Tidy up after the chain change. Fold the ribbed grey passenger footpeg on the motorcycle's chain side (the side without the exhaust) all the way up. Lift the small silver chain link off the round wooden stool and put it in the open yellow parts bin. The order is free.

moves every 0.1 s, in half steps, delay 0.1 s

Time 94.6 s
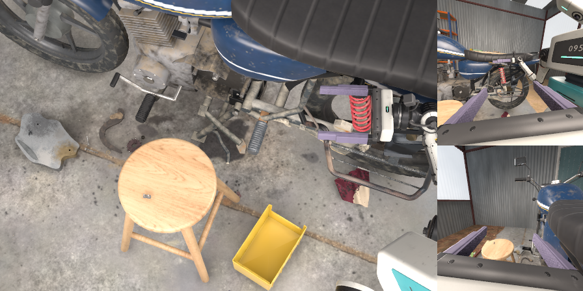C568 R552861419401507511512517598128e644905360 L511867300558507581580478444128e522895201

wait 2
R493496500501498503500
R484492500502498508500
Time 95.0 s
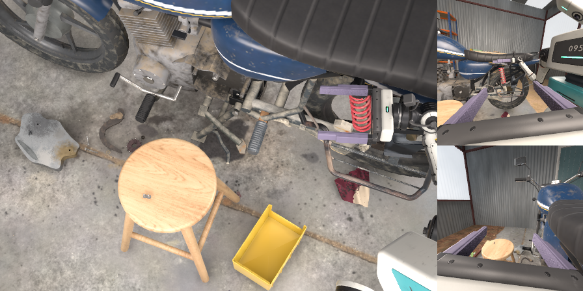C568 R552861419401507511512517598128e644905360 L511867300558507581580478444128e522895201

R473486498503496511500e489504503
R464482497502496515500e488502504
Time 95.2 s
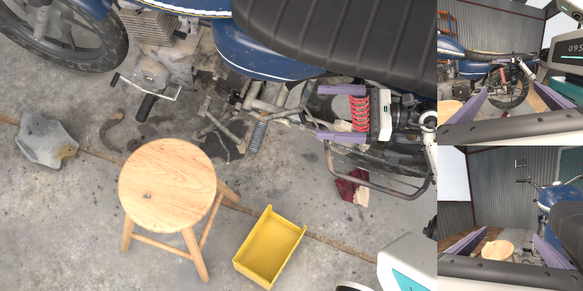C568 R550860419401504510510516598128e642905360 L511867300558507581580478444128e522895201

R456478499505496519500e481506505
R447474499504494524500e473508507
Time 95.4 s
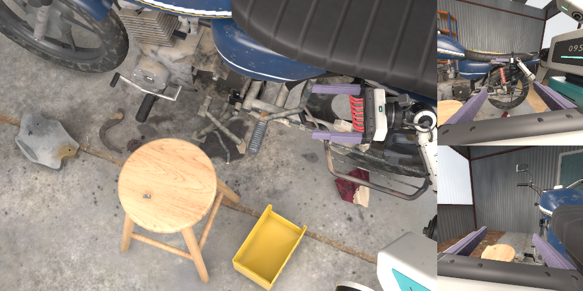C568 R546858419400498508507516598128e641905361 L511867300558507581580478444128e522895201

R440470499505496526500e467508508
R434470500504498528500e463508508
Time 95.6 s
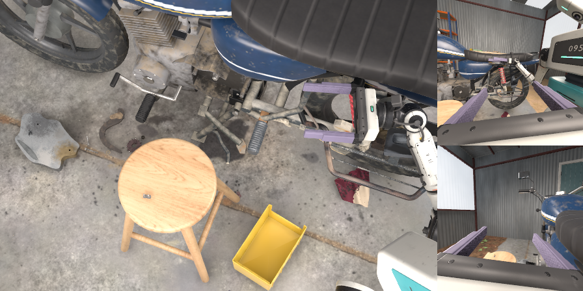C568 R541855418401490505504515599128e638906362 L511867300558507581580478444128e522895201

R427472501501500529500e458508507
R422476502500502528500e455506508
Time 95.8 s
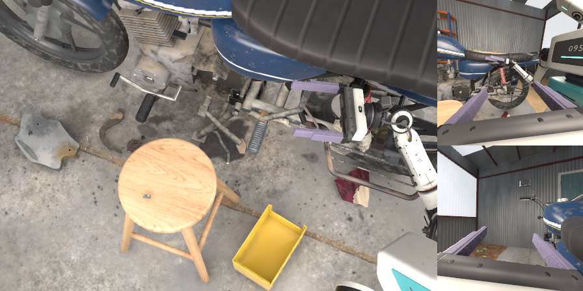C568 R533852418402479504501513599128e634907363 L511867300558507581580478444128e522895201

R416480501499506525500e453506509
R408486501498510522500e448504508
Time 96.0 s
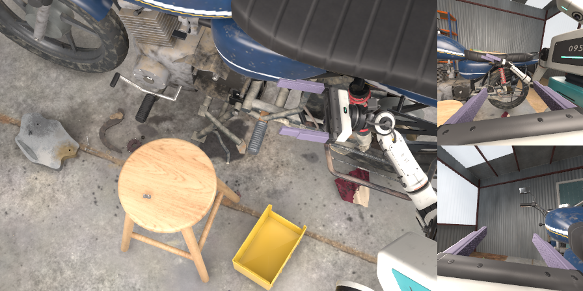C568 R525849418405468505500514599128e629908364 L511867300558507581580478444128e522895201

R402496499496512519500e448502508
R395508495494514513500e447498510
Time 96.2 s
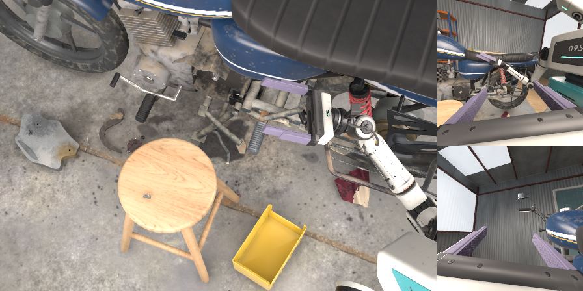C568 R514847418409460508502514599128e623908365 L511867300558507581580478444128e522895201

R390522490494516506500e445496509
R386536480495516497500e445494509
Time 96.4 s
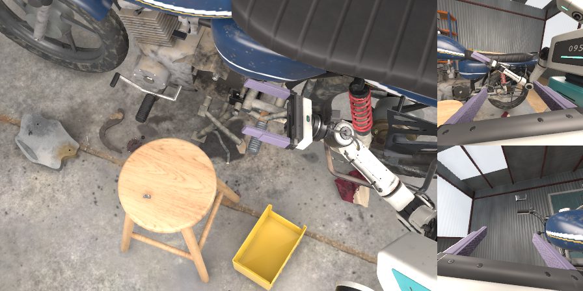C568 R503848418411455513506517598128e616908366 L511867300558507581580478444128e522895201

R384548472496518488500e448490513
R386560464500518481500e450488514
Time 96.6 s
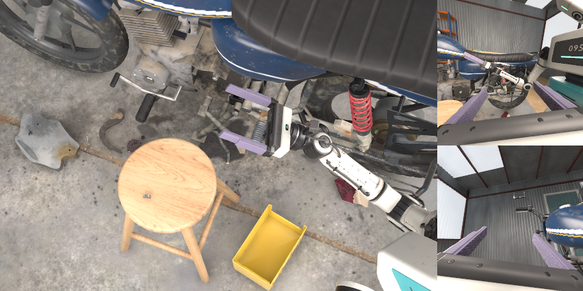C568 R490851416412456520513518597128e610907366 L511867300558507581580478444128e522895201

R390572457504516474500
R397582450506516466500e453482516
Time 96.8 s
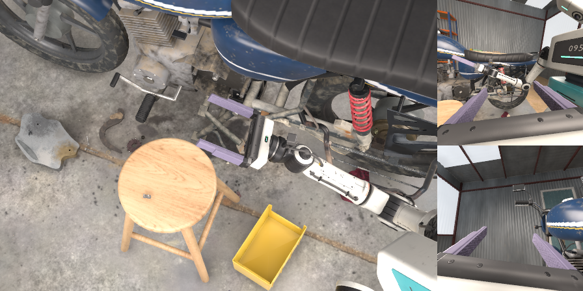C568 R478857412411462526521518596128e604906367 L511867300558507581580478444128e522895201

R408586447510516464500e455478517
R421594445515514460500e456476518
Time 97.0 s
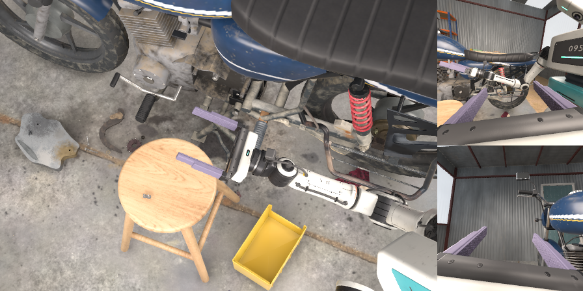C568 R466866406409471531528512595128e598905368 L511867300558507581580478444128e522895201

R435594449519512457500e459476517
R449592453521510457500
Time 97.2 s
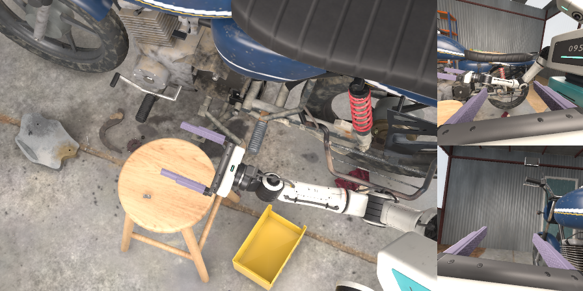C568 R457876400408483535535502594128e592903369 L511867300558507581580478444128e522895201

R464586459523510458500
R476580467525508459500
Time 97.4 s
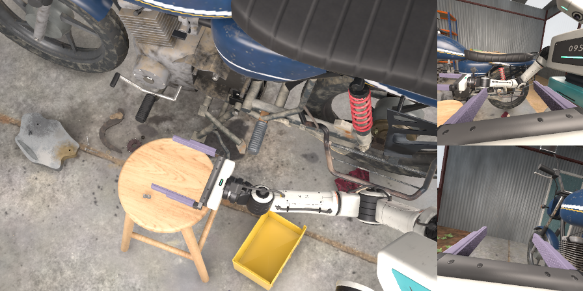C568 R451886395408494538538488592128e588901370 L511867300558507581580478444128e522895201

R485572475525506462500e471478513
R493562484523506465500e474478512
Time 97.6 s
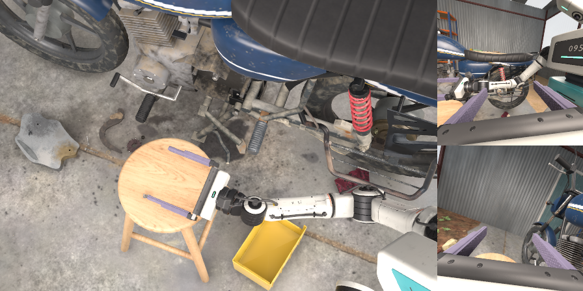C568 R448895391409505542539473588128e584899370 L511867300558507581580478444128e522895201

R499552490520506470500e479482508
R501542494517506475500e481486505
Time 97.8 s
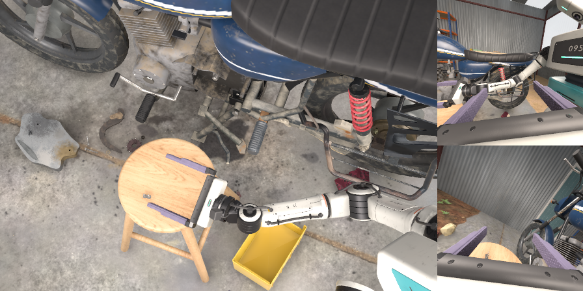C568 R448902389411512545537460584128e582896371 L511867300558507581580478444128e522895201

R502534497515504479500e485488502
R504524498512502484500e489492503
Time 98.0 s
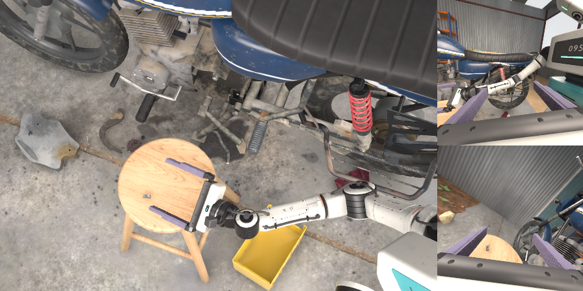C568 R448907389414517548535450580128e579895372 L511867300558507581580478444128e522895201

R503514499508502491500e493494503
hold
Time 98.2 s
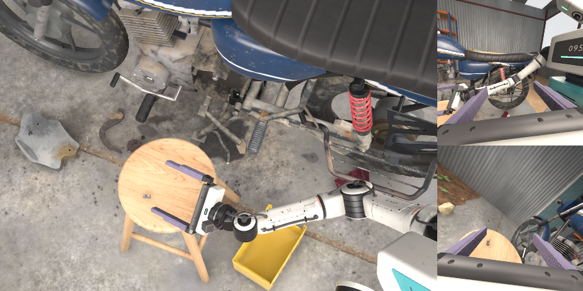C568 R448910388416520550532444577128e578894372 L511867300558507581580478444128e522895201

R500500500
hold
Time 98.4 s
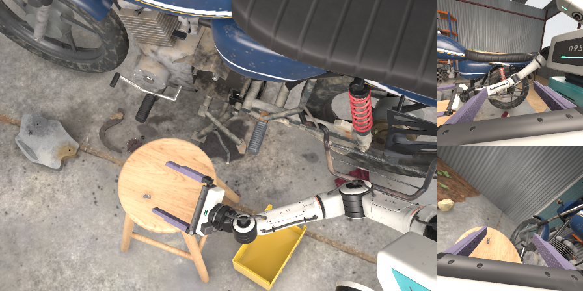C568 R448911388416521551532442575128e578893372 L511867300558507581580478444128e522895201

hold
R498500503498502499500
R496496514494506499500
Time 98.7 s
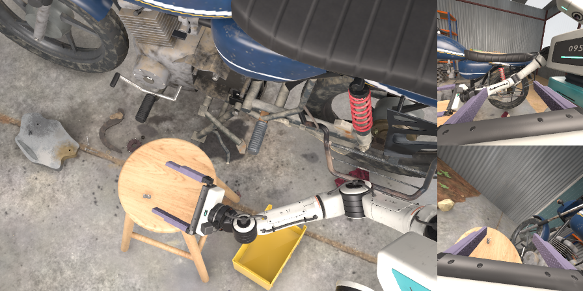C568 R448911388416521551532443576128e578893372 L511867300558507581580478444128e522895201

R491490530483512497500e480496486
R489492542471520494500e466492475
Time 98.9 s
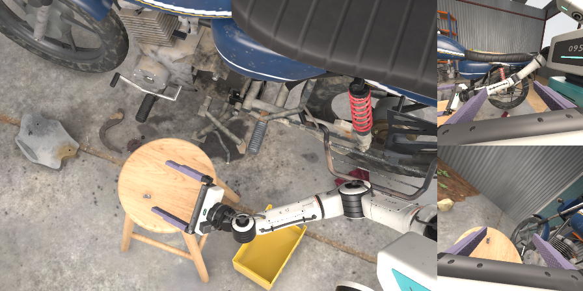C568 R448910390417522552533444576128e577893372 L511867300558507581580478444128e522895201

R487502541460524490500e454486468
R486512524452520487500e447482464
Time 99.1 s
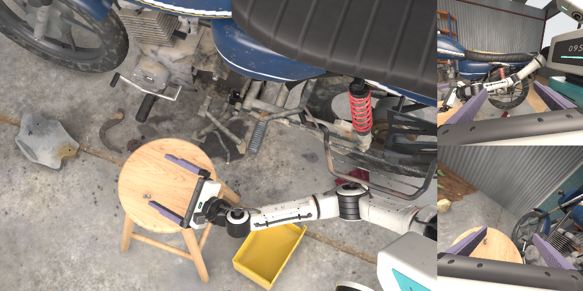C568 R447909394422530555537452579128e573892369 L511867300558507581580478444128e522895201

R484522495444514485500e448478462
R485526467443506487500e451476461
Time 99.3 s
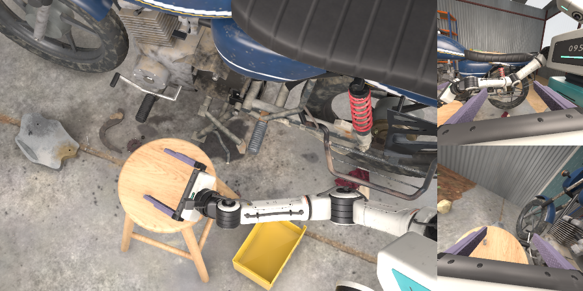C568 R445911398428544554542465584128e568890365 L511867300558507581580478444128e522895201

R484524449449500488500e459478464
R486518445459496491500e468482471
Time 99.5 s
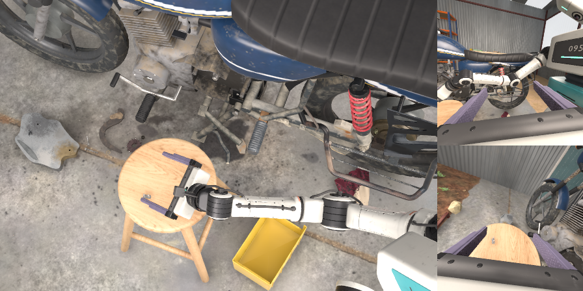C568 R443913394432559545543482589128e563888361 L511867300558507581580478444128e522895201

R491510457473496495500e480488483
R495502481488498497500e491492492
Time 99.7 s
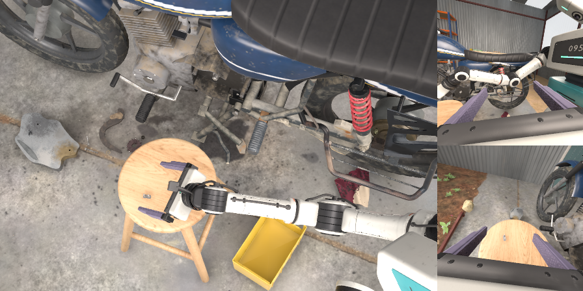C568 R442916388434568533541495591128e559886357 L511867300558507581580478444128e522895201

hold
R500500500500500500500
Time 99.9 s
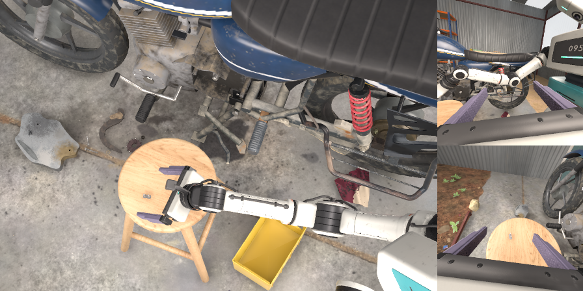C568 R441916385435570529540500592128e558885356 L511867300558507581580478444128e522895201

hold
hold
R501508503e502508501 L500506500e500506500
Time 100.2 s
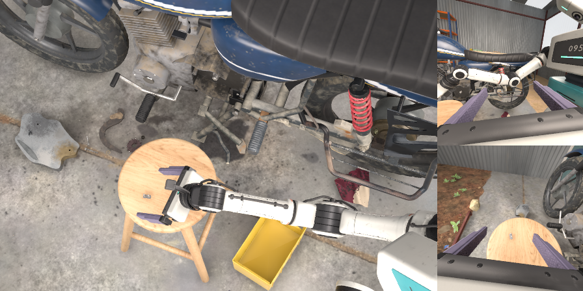C568 R441916385435570528540500592128e558885356 L511867300558507581580478444128e522895201

R501522503e502520501 L500520500e500520500
R500532500e500532500 L500532500e500532500
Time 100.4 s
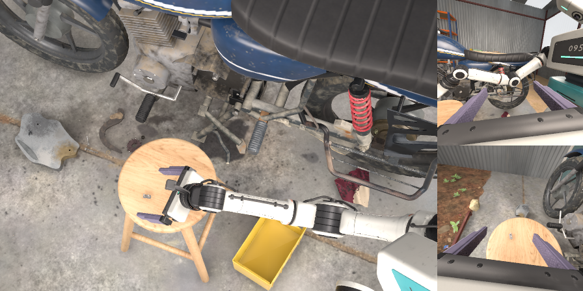C568 R441917386435570529540500592128e558885356 L511868300558507581580478444128e522895201

R500530500e500534500 L500532500e500534500
R500518500e500522500 L500520500e500522500
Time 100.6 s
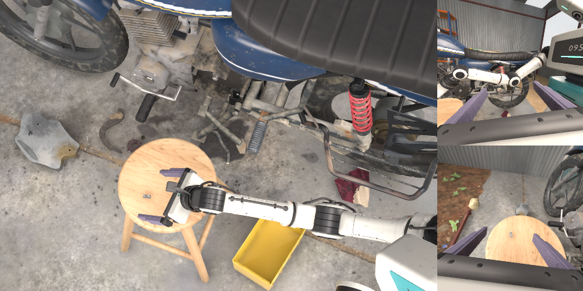C568 R441921385435570529540500592128e558889356 L511872300558507581580478444128e523899201

R500506500
hold
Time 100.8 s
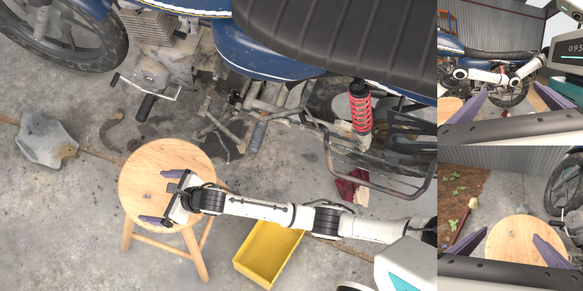C568 R441923385435570529540500592128e558892356 L511874300558507581580478444128e522902201

L500500500
hold
hold
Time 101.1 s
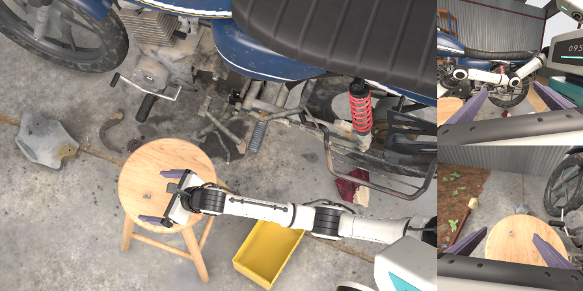C568 R441923386435570529540500592128e558891356 L511874300558507581580478444128e522901201

R489512507500500500471e495490509
R479526515499500502460e489478514
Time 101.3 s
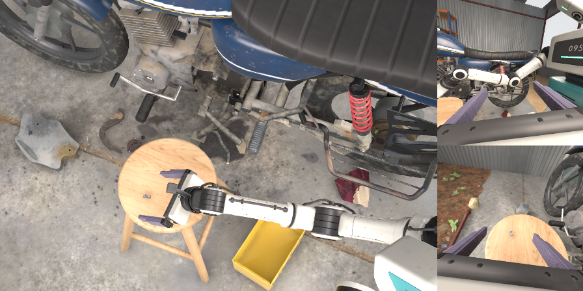C568 R441923385435570528540500592128e558891356 L511874300558507581580478444128e522901201

R472534523501500503460e483472509
R469534521501500503460
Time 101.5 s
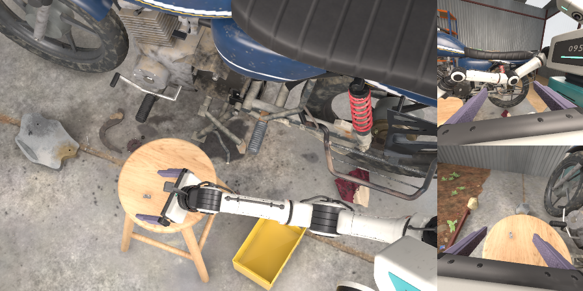C568 R438927388434570529540500592128e557889358 L511874300558507581580478444128e522901201

R475534515501500503460
R485528510502500501460
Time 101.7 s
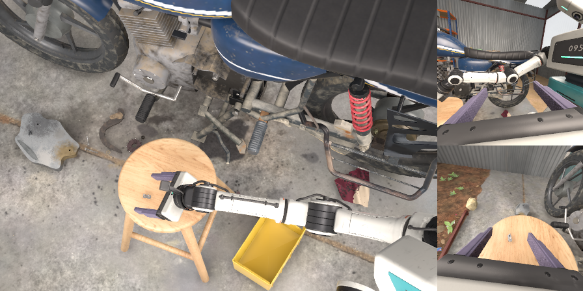C568 R435930390434569529540500592089e554885358 L511874300558507581580478444128e522901201

R490526505500500500462
R492520502
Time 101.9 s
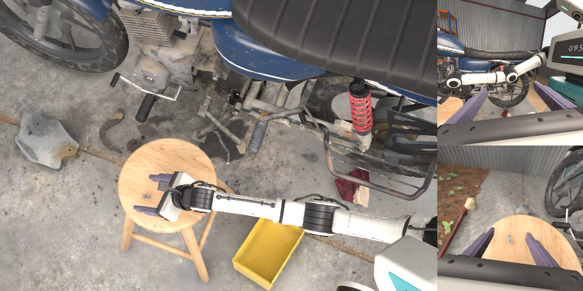C568 R433934391434569529540500592088e552883357 L511874300558507581580478444128e522901201

R497514501
hold
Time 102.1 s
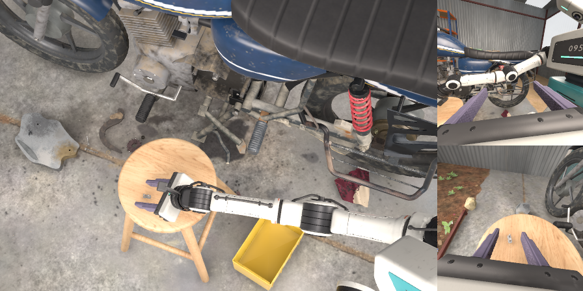C568 R433936391434569529540500592051e550881356 L511874300558507581580478444128e522901201

hold
R500500500500500500460
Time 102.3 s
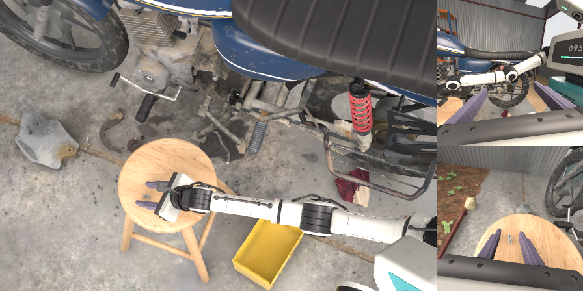C568 R432936391434569529540500592050e550880356 L511874300558507581580478444128e522901201

R500500500500500500460
R500500500500500500471
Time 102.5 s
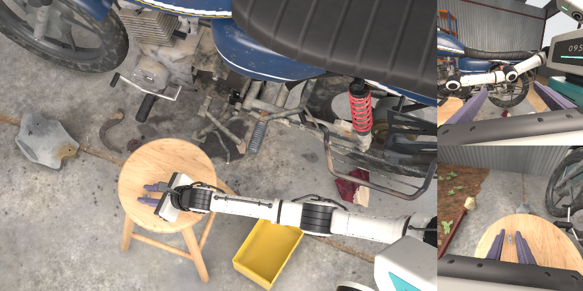C568 R433936391434569529540500592018e550880356 L511874300558507581580478444128e522901201

hold
R500500500
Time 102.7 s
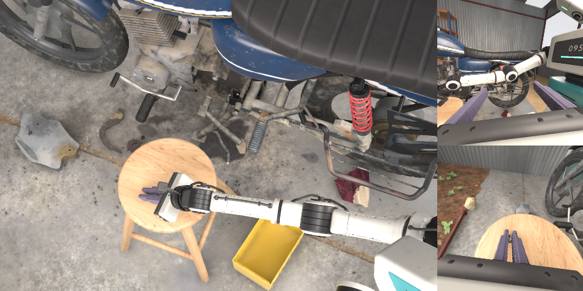C568 R432936391434569529540500592010e550880356 L511874300558507581580478444128e522901201

hold
hold
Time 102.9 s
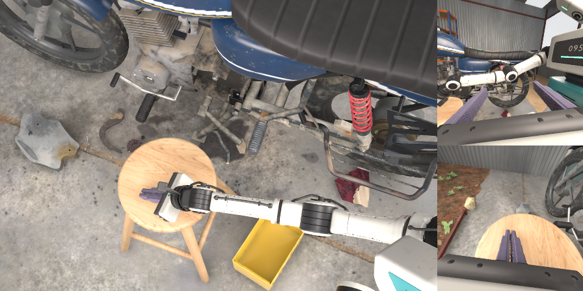C568 R433936391434569529540500592003e550880356 L511874300558507581580478444128e522901201

hold
hold
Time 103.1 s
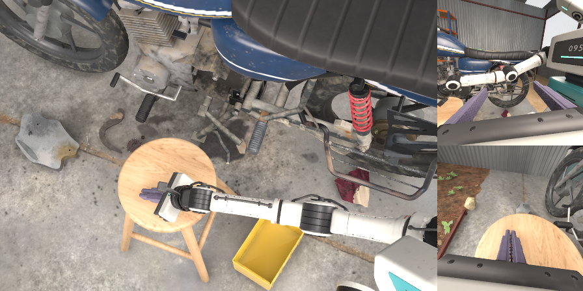C568 R433936391434569529540500592003e550880356 L511874300558507581580478444128e522901201

hold
R503478499
R509454496
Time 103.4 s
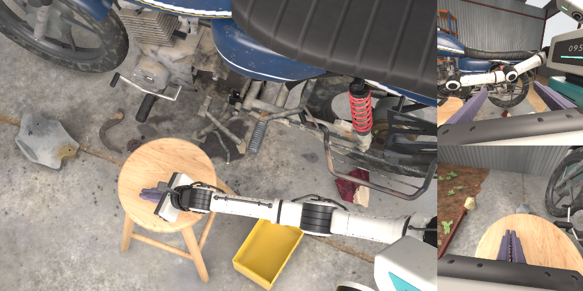C568 R432936391434569529540500592003e550880356 L511874300558507581580478444128e522901201

R524438491
R542436485499502497500
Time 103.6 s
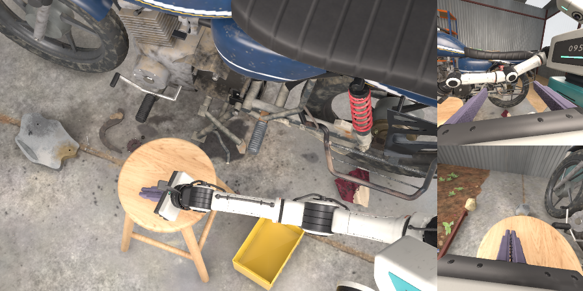C568 R433931391433569529540500592003e552883357 L511874300558507581580478444128e522901201

R567460477498504496500
R590490468496506495500
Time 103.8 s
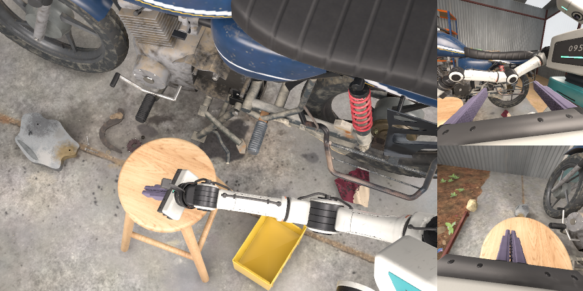C568 R438923389434569529541500591003e556887360 L511874300558507581580478444128e522901201

R600510467496506495500e568570499
R601514468495506492500e566562495
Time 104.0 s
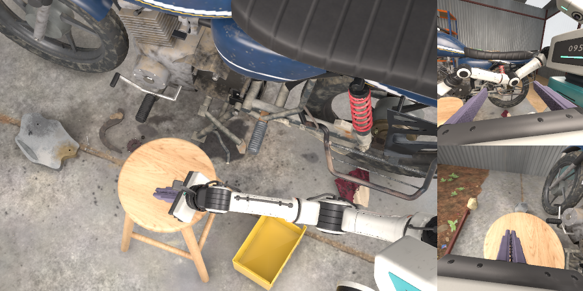C568 R447922386435570530543501590003e563895361 L511874300558507581580478444128e522901201

R600518469495506492500e565552497
R599524471495506492500e568546496
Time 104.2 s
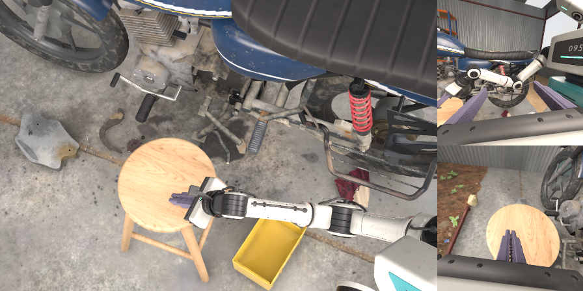C568 R459923382437572530544502590003e571902361 L511874300558507581580478444128e522902201

R599536475495506492500e570542493
R595550482495506492500e572540492
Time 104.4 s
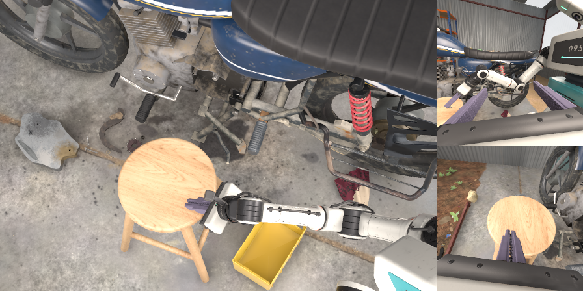C568 R469925379440574530546502589003e578907360 L511874300558507581580478444128e522901201

R588562490495508492500e574534493
R580572495495508492500e575528492
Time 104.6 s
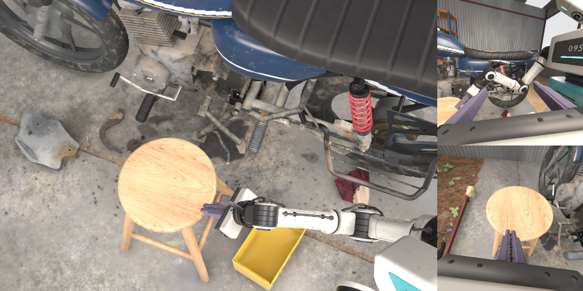C568 R480930377442576530548502588003e587912360 L511874300558507581580478444128e522902201

R572580501495506492500e572522492
R563586508495506492500e568518492
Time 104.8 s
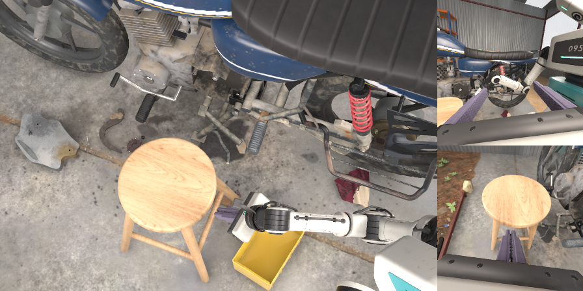C568 R489938376445578530551503586003e595915359 L511874300558507581580478444128e522902201

R558590512497506493500e562512493
R555590514496506495500e558510493
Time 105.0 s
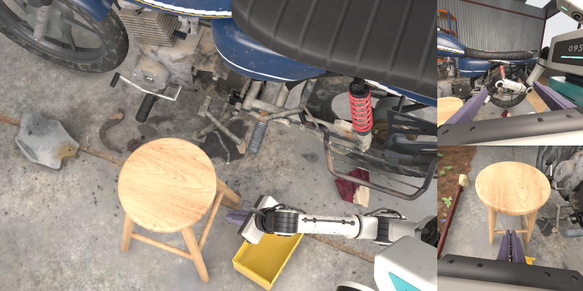C568 R496947377448580530553503585003e603917358 L511874300558507581580478444128e522902201

R552592515496506495500e554506493
R552592515496506495500e549504492
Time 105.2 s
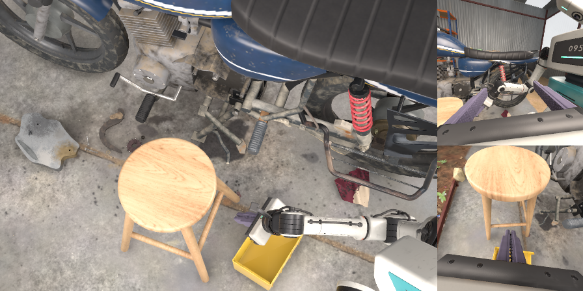C568 R502957379450581530555503584003e610918357 L511874300558507581580478444128e522902201

R553590513496504495500e543502491
R553590513497504493500e537502492
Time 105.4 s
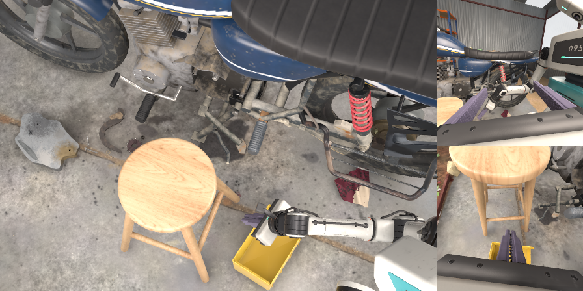C568 R508967380452583530556503582003e615918357 L511874300558507581580478444128e522901201

R553592513497506493500e532500494
R555592514496506495500e527500493
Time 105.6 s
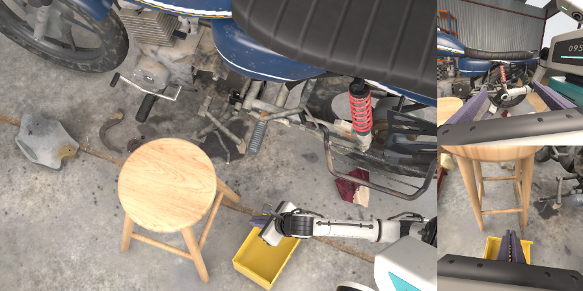C568 R514977382454584529558503582003e619919356 L511874300558507581580478444128e522902201

R553590513496506495500e523500493
R550588514496506495500e516500493
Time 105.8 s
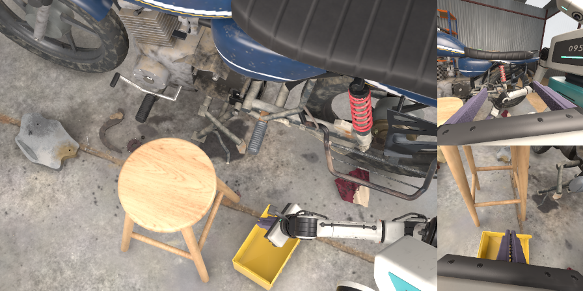C568 R520988383457585529560503580003e622919355 L511874300558507581580478444128e522902201

R547580512496504495500e509500493
R541568509496504495500
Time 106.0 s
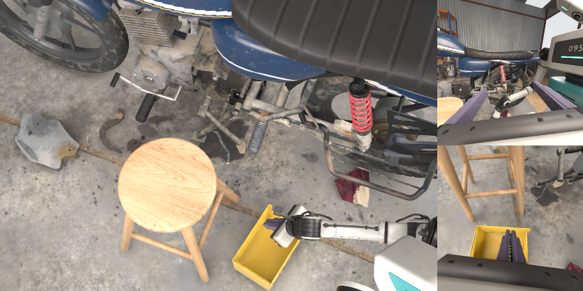C568 R525998385459587528562503579003e624919354 L511874300558507581580478444128e522902201

R531552507
R520536505499502497500
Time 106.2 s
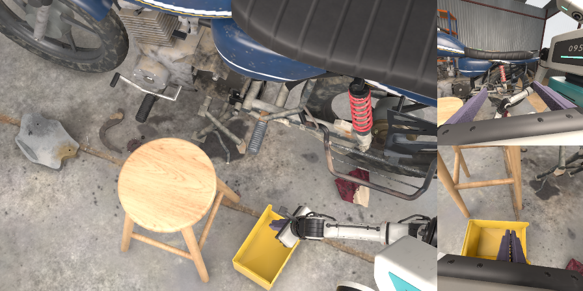C568 R530999386461588528563504578003e625919354 L511874300558507581580478444128e522901201

R511518502
hold
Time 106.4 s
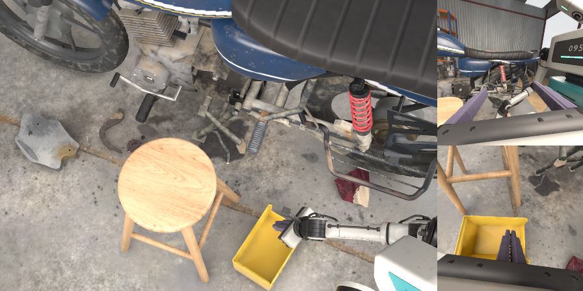C568 R532999387462588528564503577003e625919354 L511874300558507581580478444128e522901201

hold
hold
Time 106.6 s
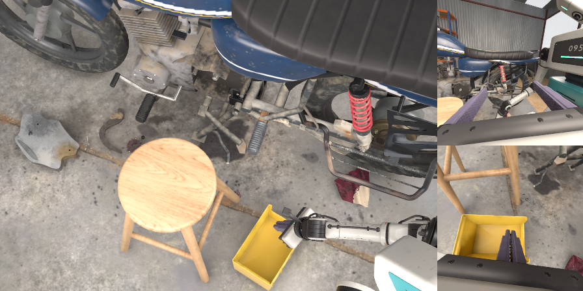C568 R533999387462588528564503577003e625919354 L511874300558507581580478444128e522901201

R500518500498500499500
R503538499496500495500
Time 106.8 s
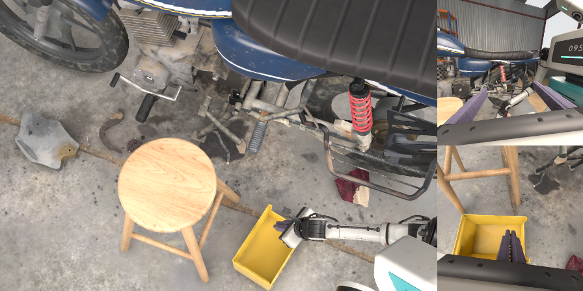C568 R533999387462588528564503577003e624919354 L511874300558507581580478444128e522901201

R505556496494500494500
R508566495495500492500
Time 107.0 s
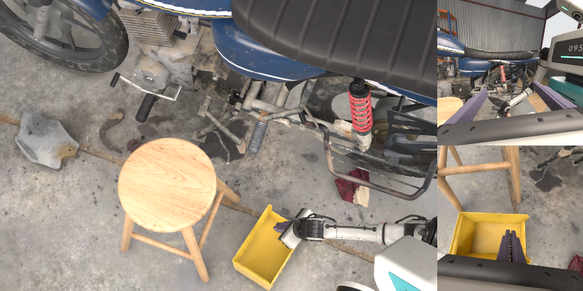C568 R533999387464590526564503577003e622919354 L511874300558507581580478444128e522901201

R508572495495500492500
R508574495495500492500
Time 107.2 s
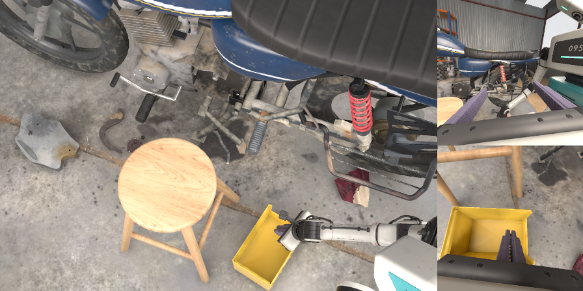C568 R534999386467591524564503577003e617919354 L511874300558507581580478444128e522901201

R508570495493500491500
R508562498495500492500
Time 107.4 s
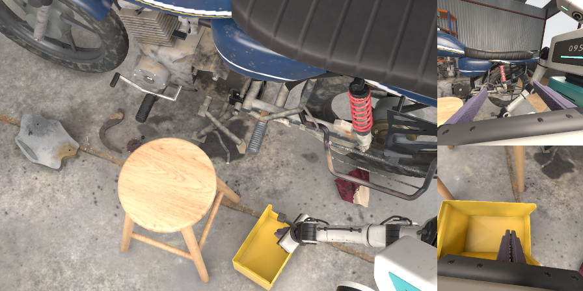C568 R535999386469592523564502577003e610919354 L511874300558507581580478444128e522901201

R507548497496500495500
R507532497498500496533
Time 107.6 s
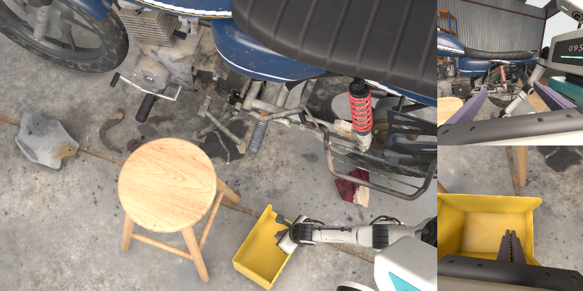C568 R535999385471594521564502577003e601918354 L511874300558507581580478444128e522901201

R504516500
R503506499499500497500
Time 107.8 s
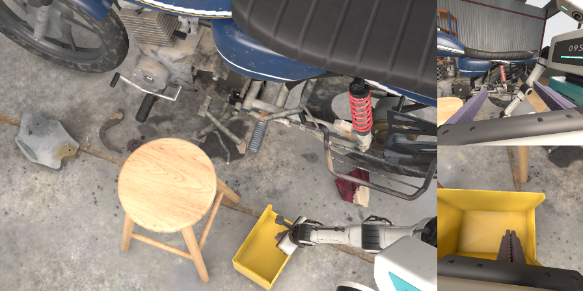C568 R535999385472594520564502577003e593916353 L511874300558507581580478444128e522901201

hold
hold
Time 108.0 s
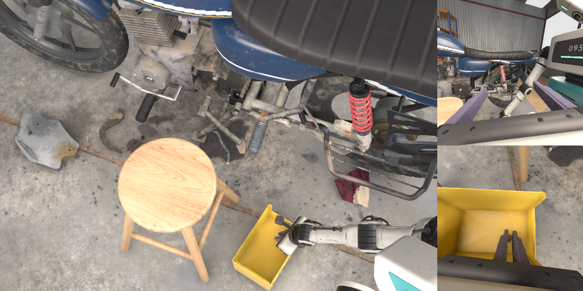C568 R536999385473594520564502577022e591915353 L511874300558507581580478444128e522901201

hold
hold
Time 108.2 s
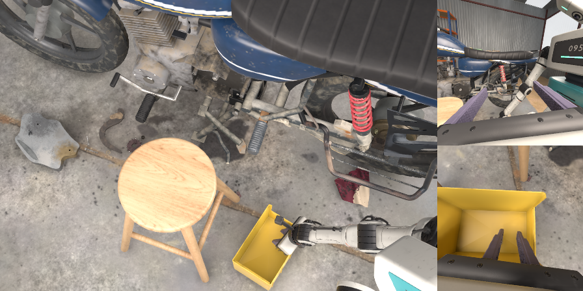C568 R536999385473594520564502577036e590915353 L511874300558507581580478444128e522901201

hold
hold
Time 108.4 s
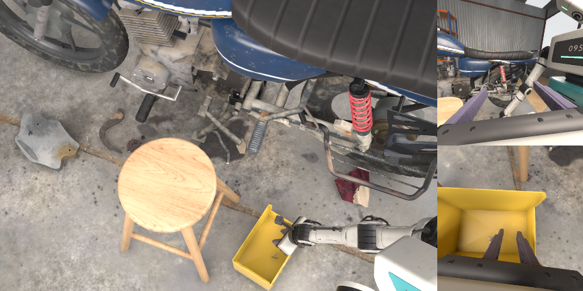C568 R536999385473594520564502577036e590915353 L511874300558507581580478444128e522901201

hold
hold
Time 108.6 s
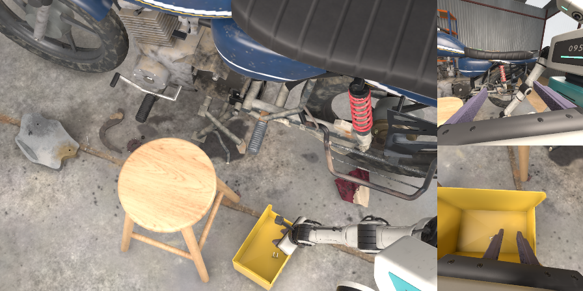C568 R536999385473594520564502577036e590915353 L511874300558507581580478444128e522901201

R498482503501500503500
R496464502502500504500
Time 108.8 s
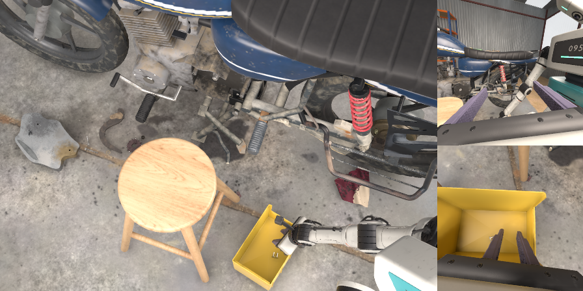C568 R535999385473594520564502577036e591915353 L510874300558507581580478444128e522901201

R498448503504500505500e590518498
R492432505507500509500
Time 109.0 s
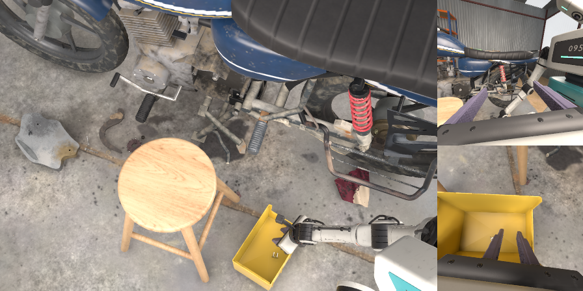C568 R535999385471593521564502577036e600918354 L511874300558507581580478444128e522901201

R492416509508502510500
R487404513509506512500
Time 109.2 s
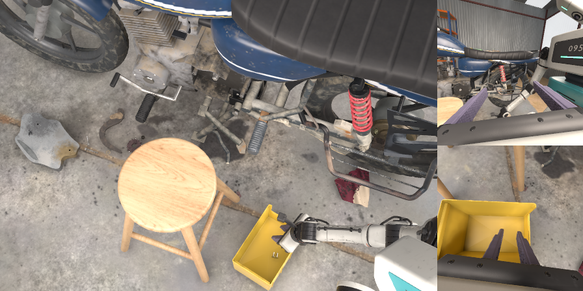C568 R534999386468592524564502577036e610919353 L511874300558507581580478444128e522901201

R481400519508510514496
R477406530510520515500e534502486
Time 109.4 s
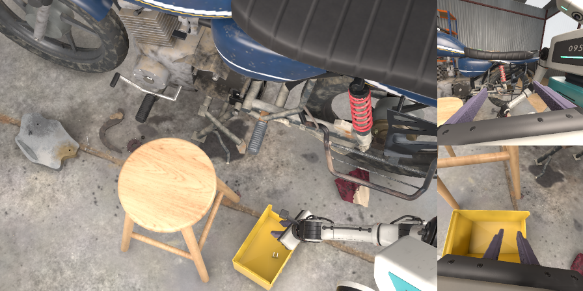C568 R533999387465590527566503575036e618919354 L511874300558507581580478444128e522901201

R474418540510528515493e509506473
R472436542510532515500
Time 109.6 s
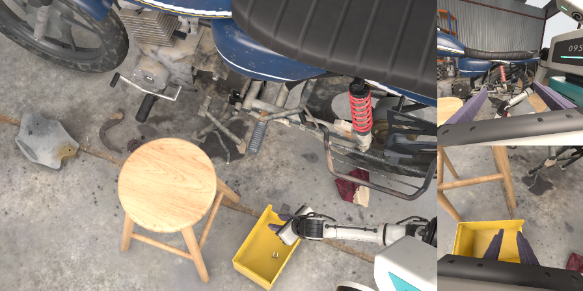C568 R530999391462586533572505569036e623919353 L511874300558507581580478444128e522902201

R473446545508532514497
R472450546508532514500
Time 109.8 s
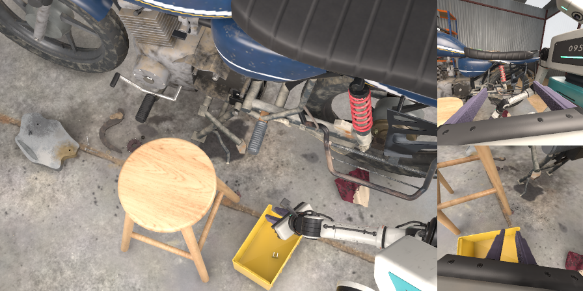C568 R528999396462583541580507560026e622920350 L511874300558507581580478444128e522901201

R473452545508534514500
R474452543508534514500
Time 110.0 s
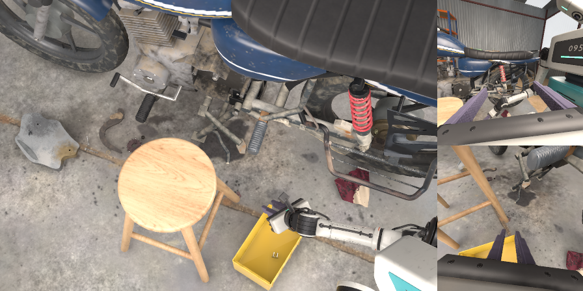C568 R525995401463580547586510550026e619921348 L511874300558507581580478444128e522901201

R476452544508532514494
R476452544509532512500
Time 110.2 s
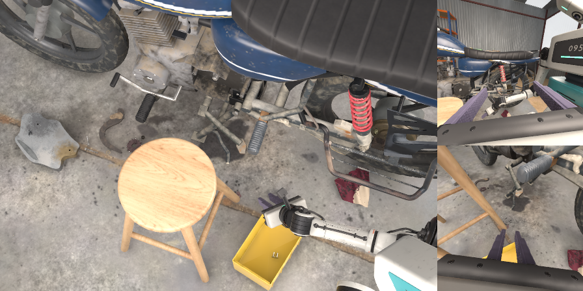C568 R522990406466577554591513539020e615921345 L511874300558507581580478444128e522901201

R476452544509534512497
R475452541506534513500
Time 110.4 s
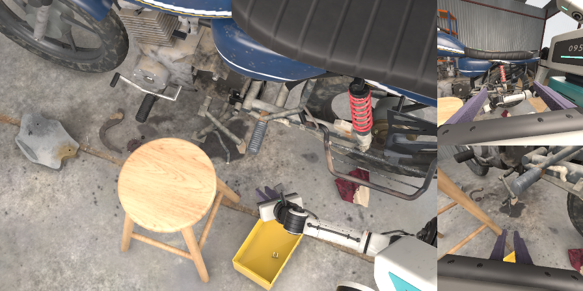C568 R519984410469573560595517528017e610921343 L511874300558507581580478444128e522901201

R478452540506532513500e453494504
R480456537507528511500e460492513
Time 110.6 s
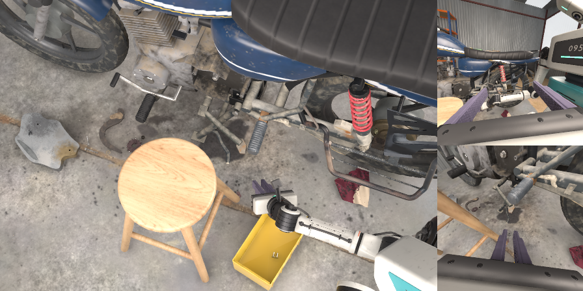C568 R516979415473571566596522516017e604921342 L511874300558507581580478444128e522901201

R483464532505524510497e464490513
R488474521505518508500e472492511
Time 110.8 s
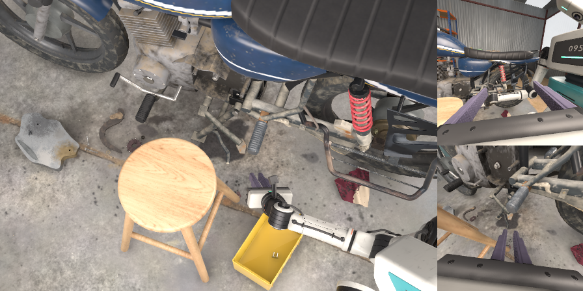C568 R514975419478568570597525506014e600920344 L511874300558507581580478444128e522902201

R492484514504512505500e484494511
R498492508
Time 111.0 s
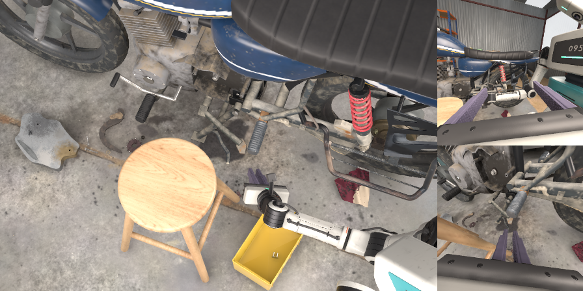C568 R513972421480566572596528501014e596919345 L511874300558507581580478444128e522902201

hold
hold
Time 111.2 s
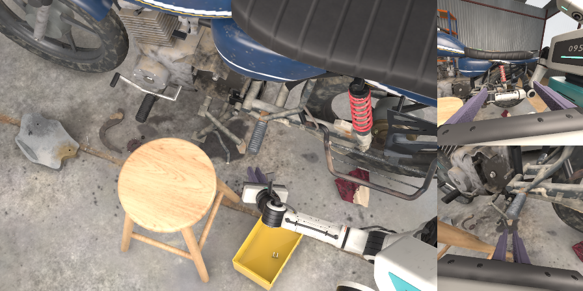C568 R513971422481566573596528500014e595919346 L511874300558507581580478444128e522902201

R497514517
R494528534
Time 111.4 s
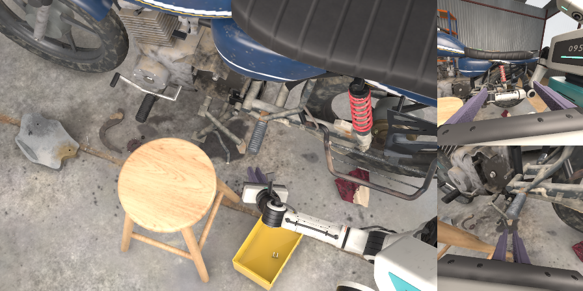C568 R513972422481566573596528500014e595919346 L511874300558507581580478444128e522902201

R492536544
R491536546
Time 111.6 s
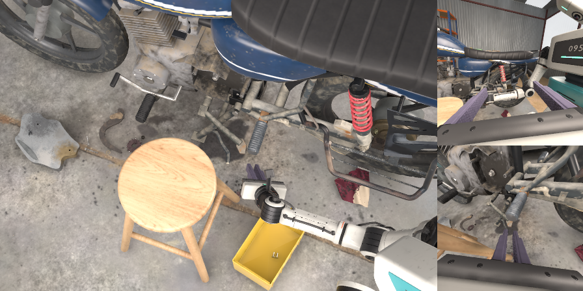C568 R512975427481566573596528500014e594918348 L511874300558507581580478444128e522902201

R494524545500502500500
R498510538
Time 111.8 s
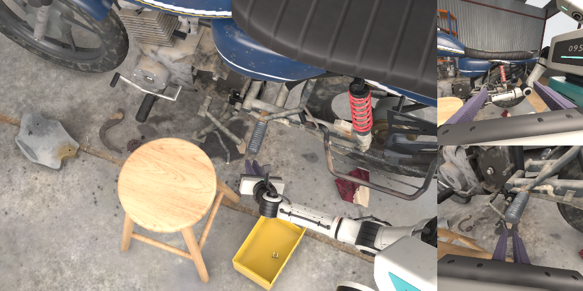C568 R511979432481566573596528499014e590916352 L511874300558507581580478444128e522902201

R501490529
R504470521
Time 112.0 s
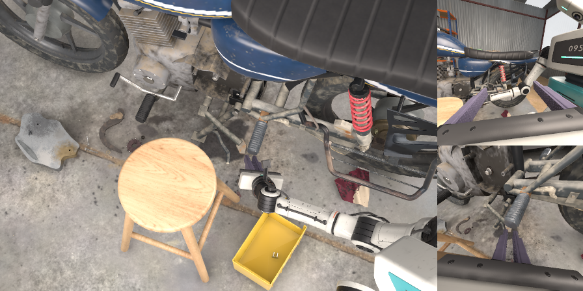C568 R511980436482566573596528499014e588914354 L511874300558507581580478444128e522902201

R502452515503498502500
R502434520508500502500
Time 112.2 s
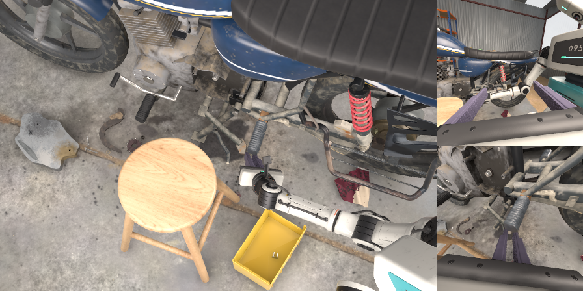C568 R511977436481566572596529499014e589914355 L510874300558507581580478444128e522902201

R507426530511502502500
R511426539513504501500
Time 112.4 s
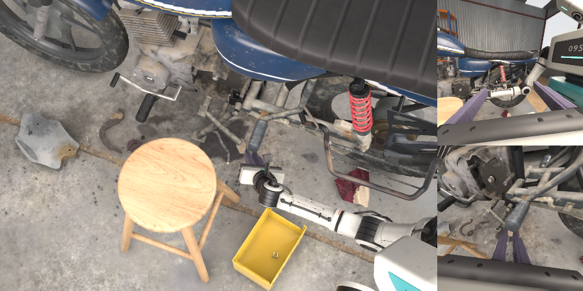C568 R511970437480565573596530499014e591915355 L510874300558507581580478444128e522902201

R519434546513506501500
R523442547512506500500
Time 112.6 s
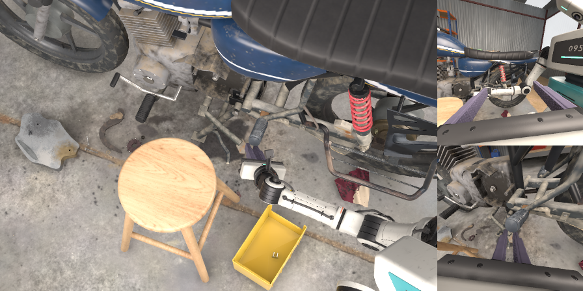C568 R512963440481562576595530500014e592915356 L511874300558507581580478444128e522901201

R531450549512508500500
R530454551511510502500
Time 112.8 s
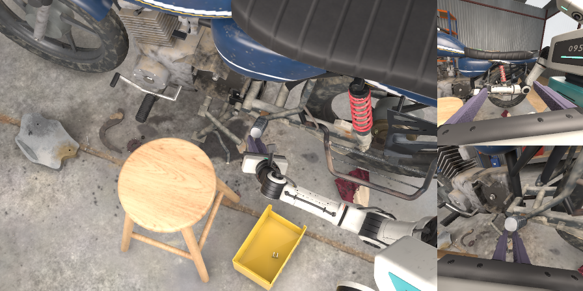C568 R513957444482559579595531499013e593915357 L511874300558507581580478444128e522902201

R528462550509510501500e497494512
R523472544507510500500
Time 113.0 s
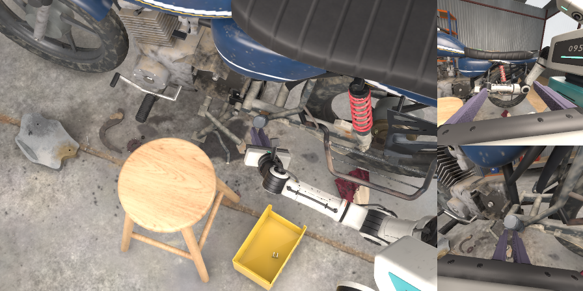C568 R516952449484556581595532497013e594914359 L511874300558507581580478444128e522902201

R520478540505508499500
R519484535505508499500
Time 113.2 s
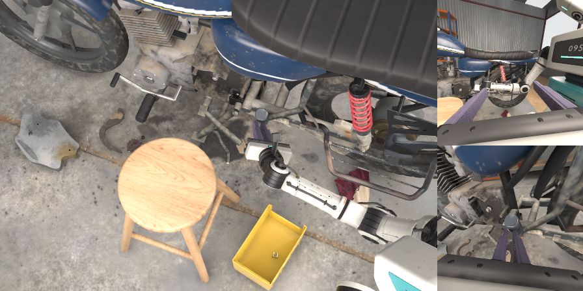C568 R518950453486555583595532495014e593914360 L511874300558507581580478444128e522901201

R513490522
hold
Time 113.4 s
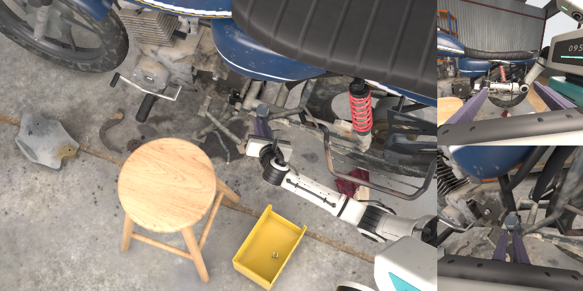C568 R518949454487554583594532494013e592913361 L510874300558507581580478444128e522901201

hold
R508486495
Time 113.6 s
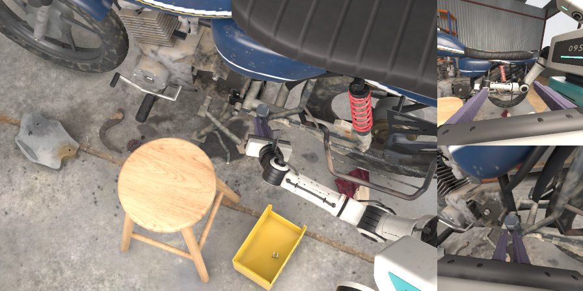C568 R518949454487554583594532493014e592913361 L510874300558507581580478444128e522901201

R506478471504502500515
R498472438
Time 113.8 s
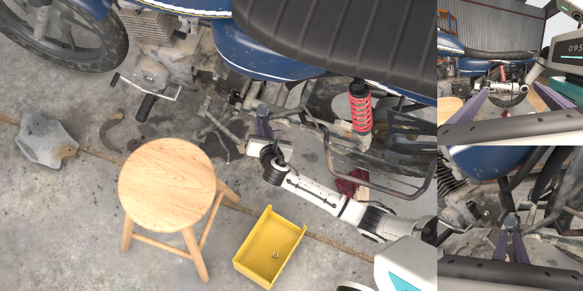C568 R519947453488553584594532493014e593913361 L511874300558507581580478444128e522901201

R496472421501502498540
R499466420501502498540
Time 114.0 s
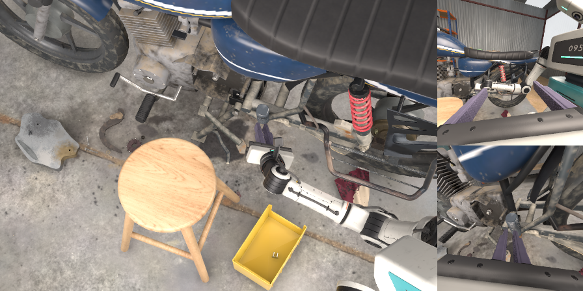C568 R519944446488553584594533493022e594915358 L511874300558507581580478444128e522901201

R503466429500500500537
R504472446
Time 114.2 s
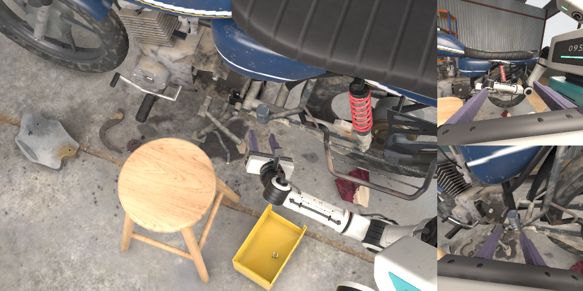C568 R519940437488553584594532493064e595917353 L511874300558507581580478444128e522901201

R502480466
R500492481
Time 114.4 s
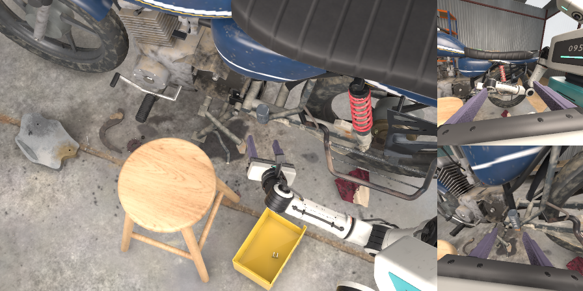C568 R519938432488553584594533493070e596918350 L511874300558507581580478444128e522901201

hold
hold
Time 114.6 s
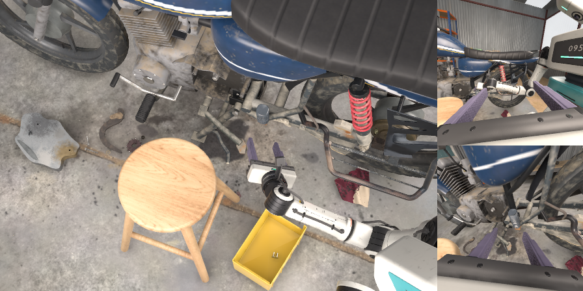C568 R519937430488553584594532493070e597918349 L511874300558507581580478444128e522901201

hold
hold
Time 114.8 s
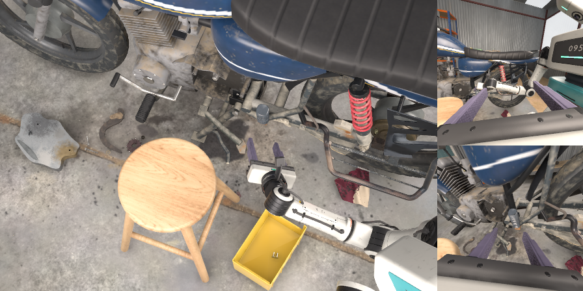C568 R519937430488553584594532493070e596918349 L511874300558507581580478444128e522901201

hold
hold
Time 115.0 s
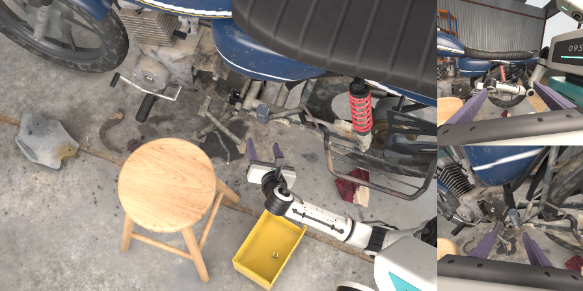C568 R519937430488553584594532493070e596918349 L511874300558507581580478444128e522901201

hold
hold
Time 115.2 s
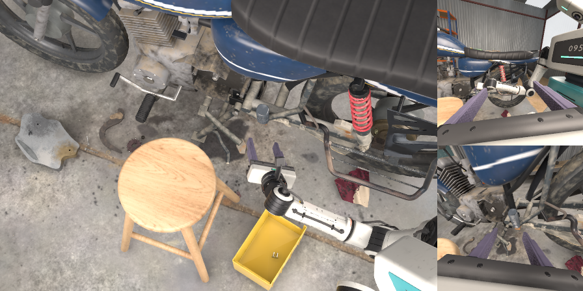C568 R519937430488553584594532493070e596918349 L511874300558507581580478444128e522901201

hold
hold
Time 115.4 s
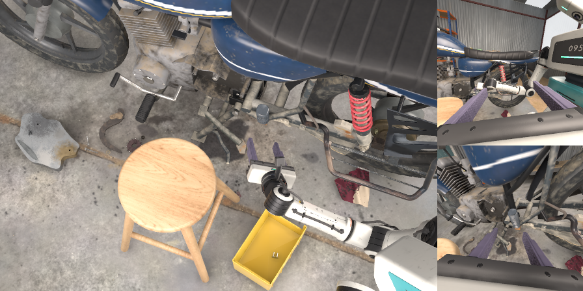C568 R519937430488553584594532493070e596918349 L511874300558507581580478444128e522901201

done
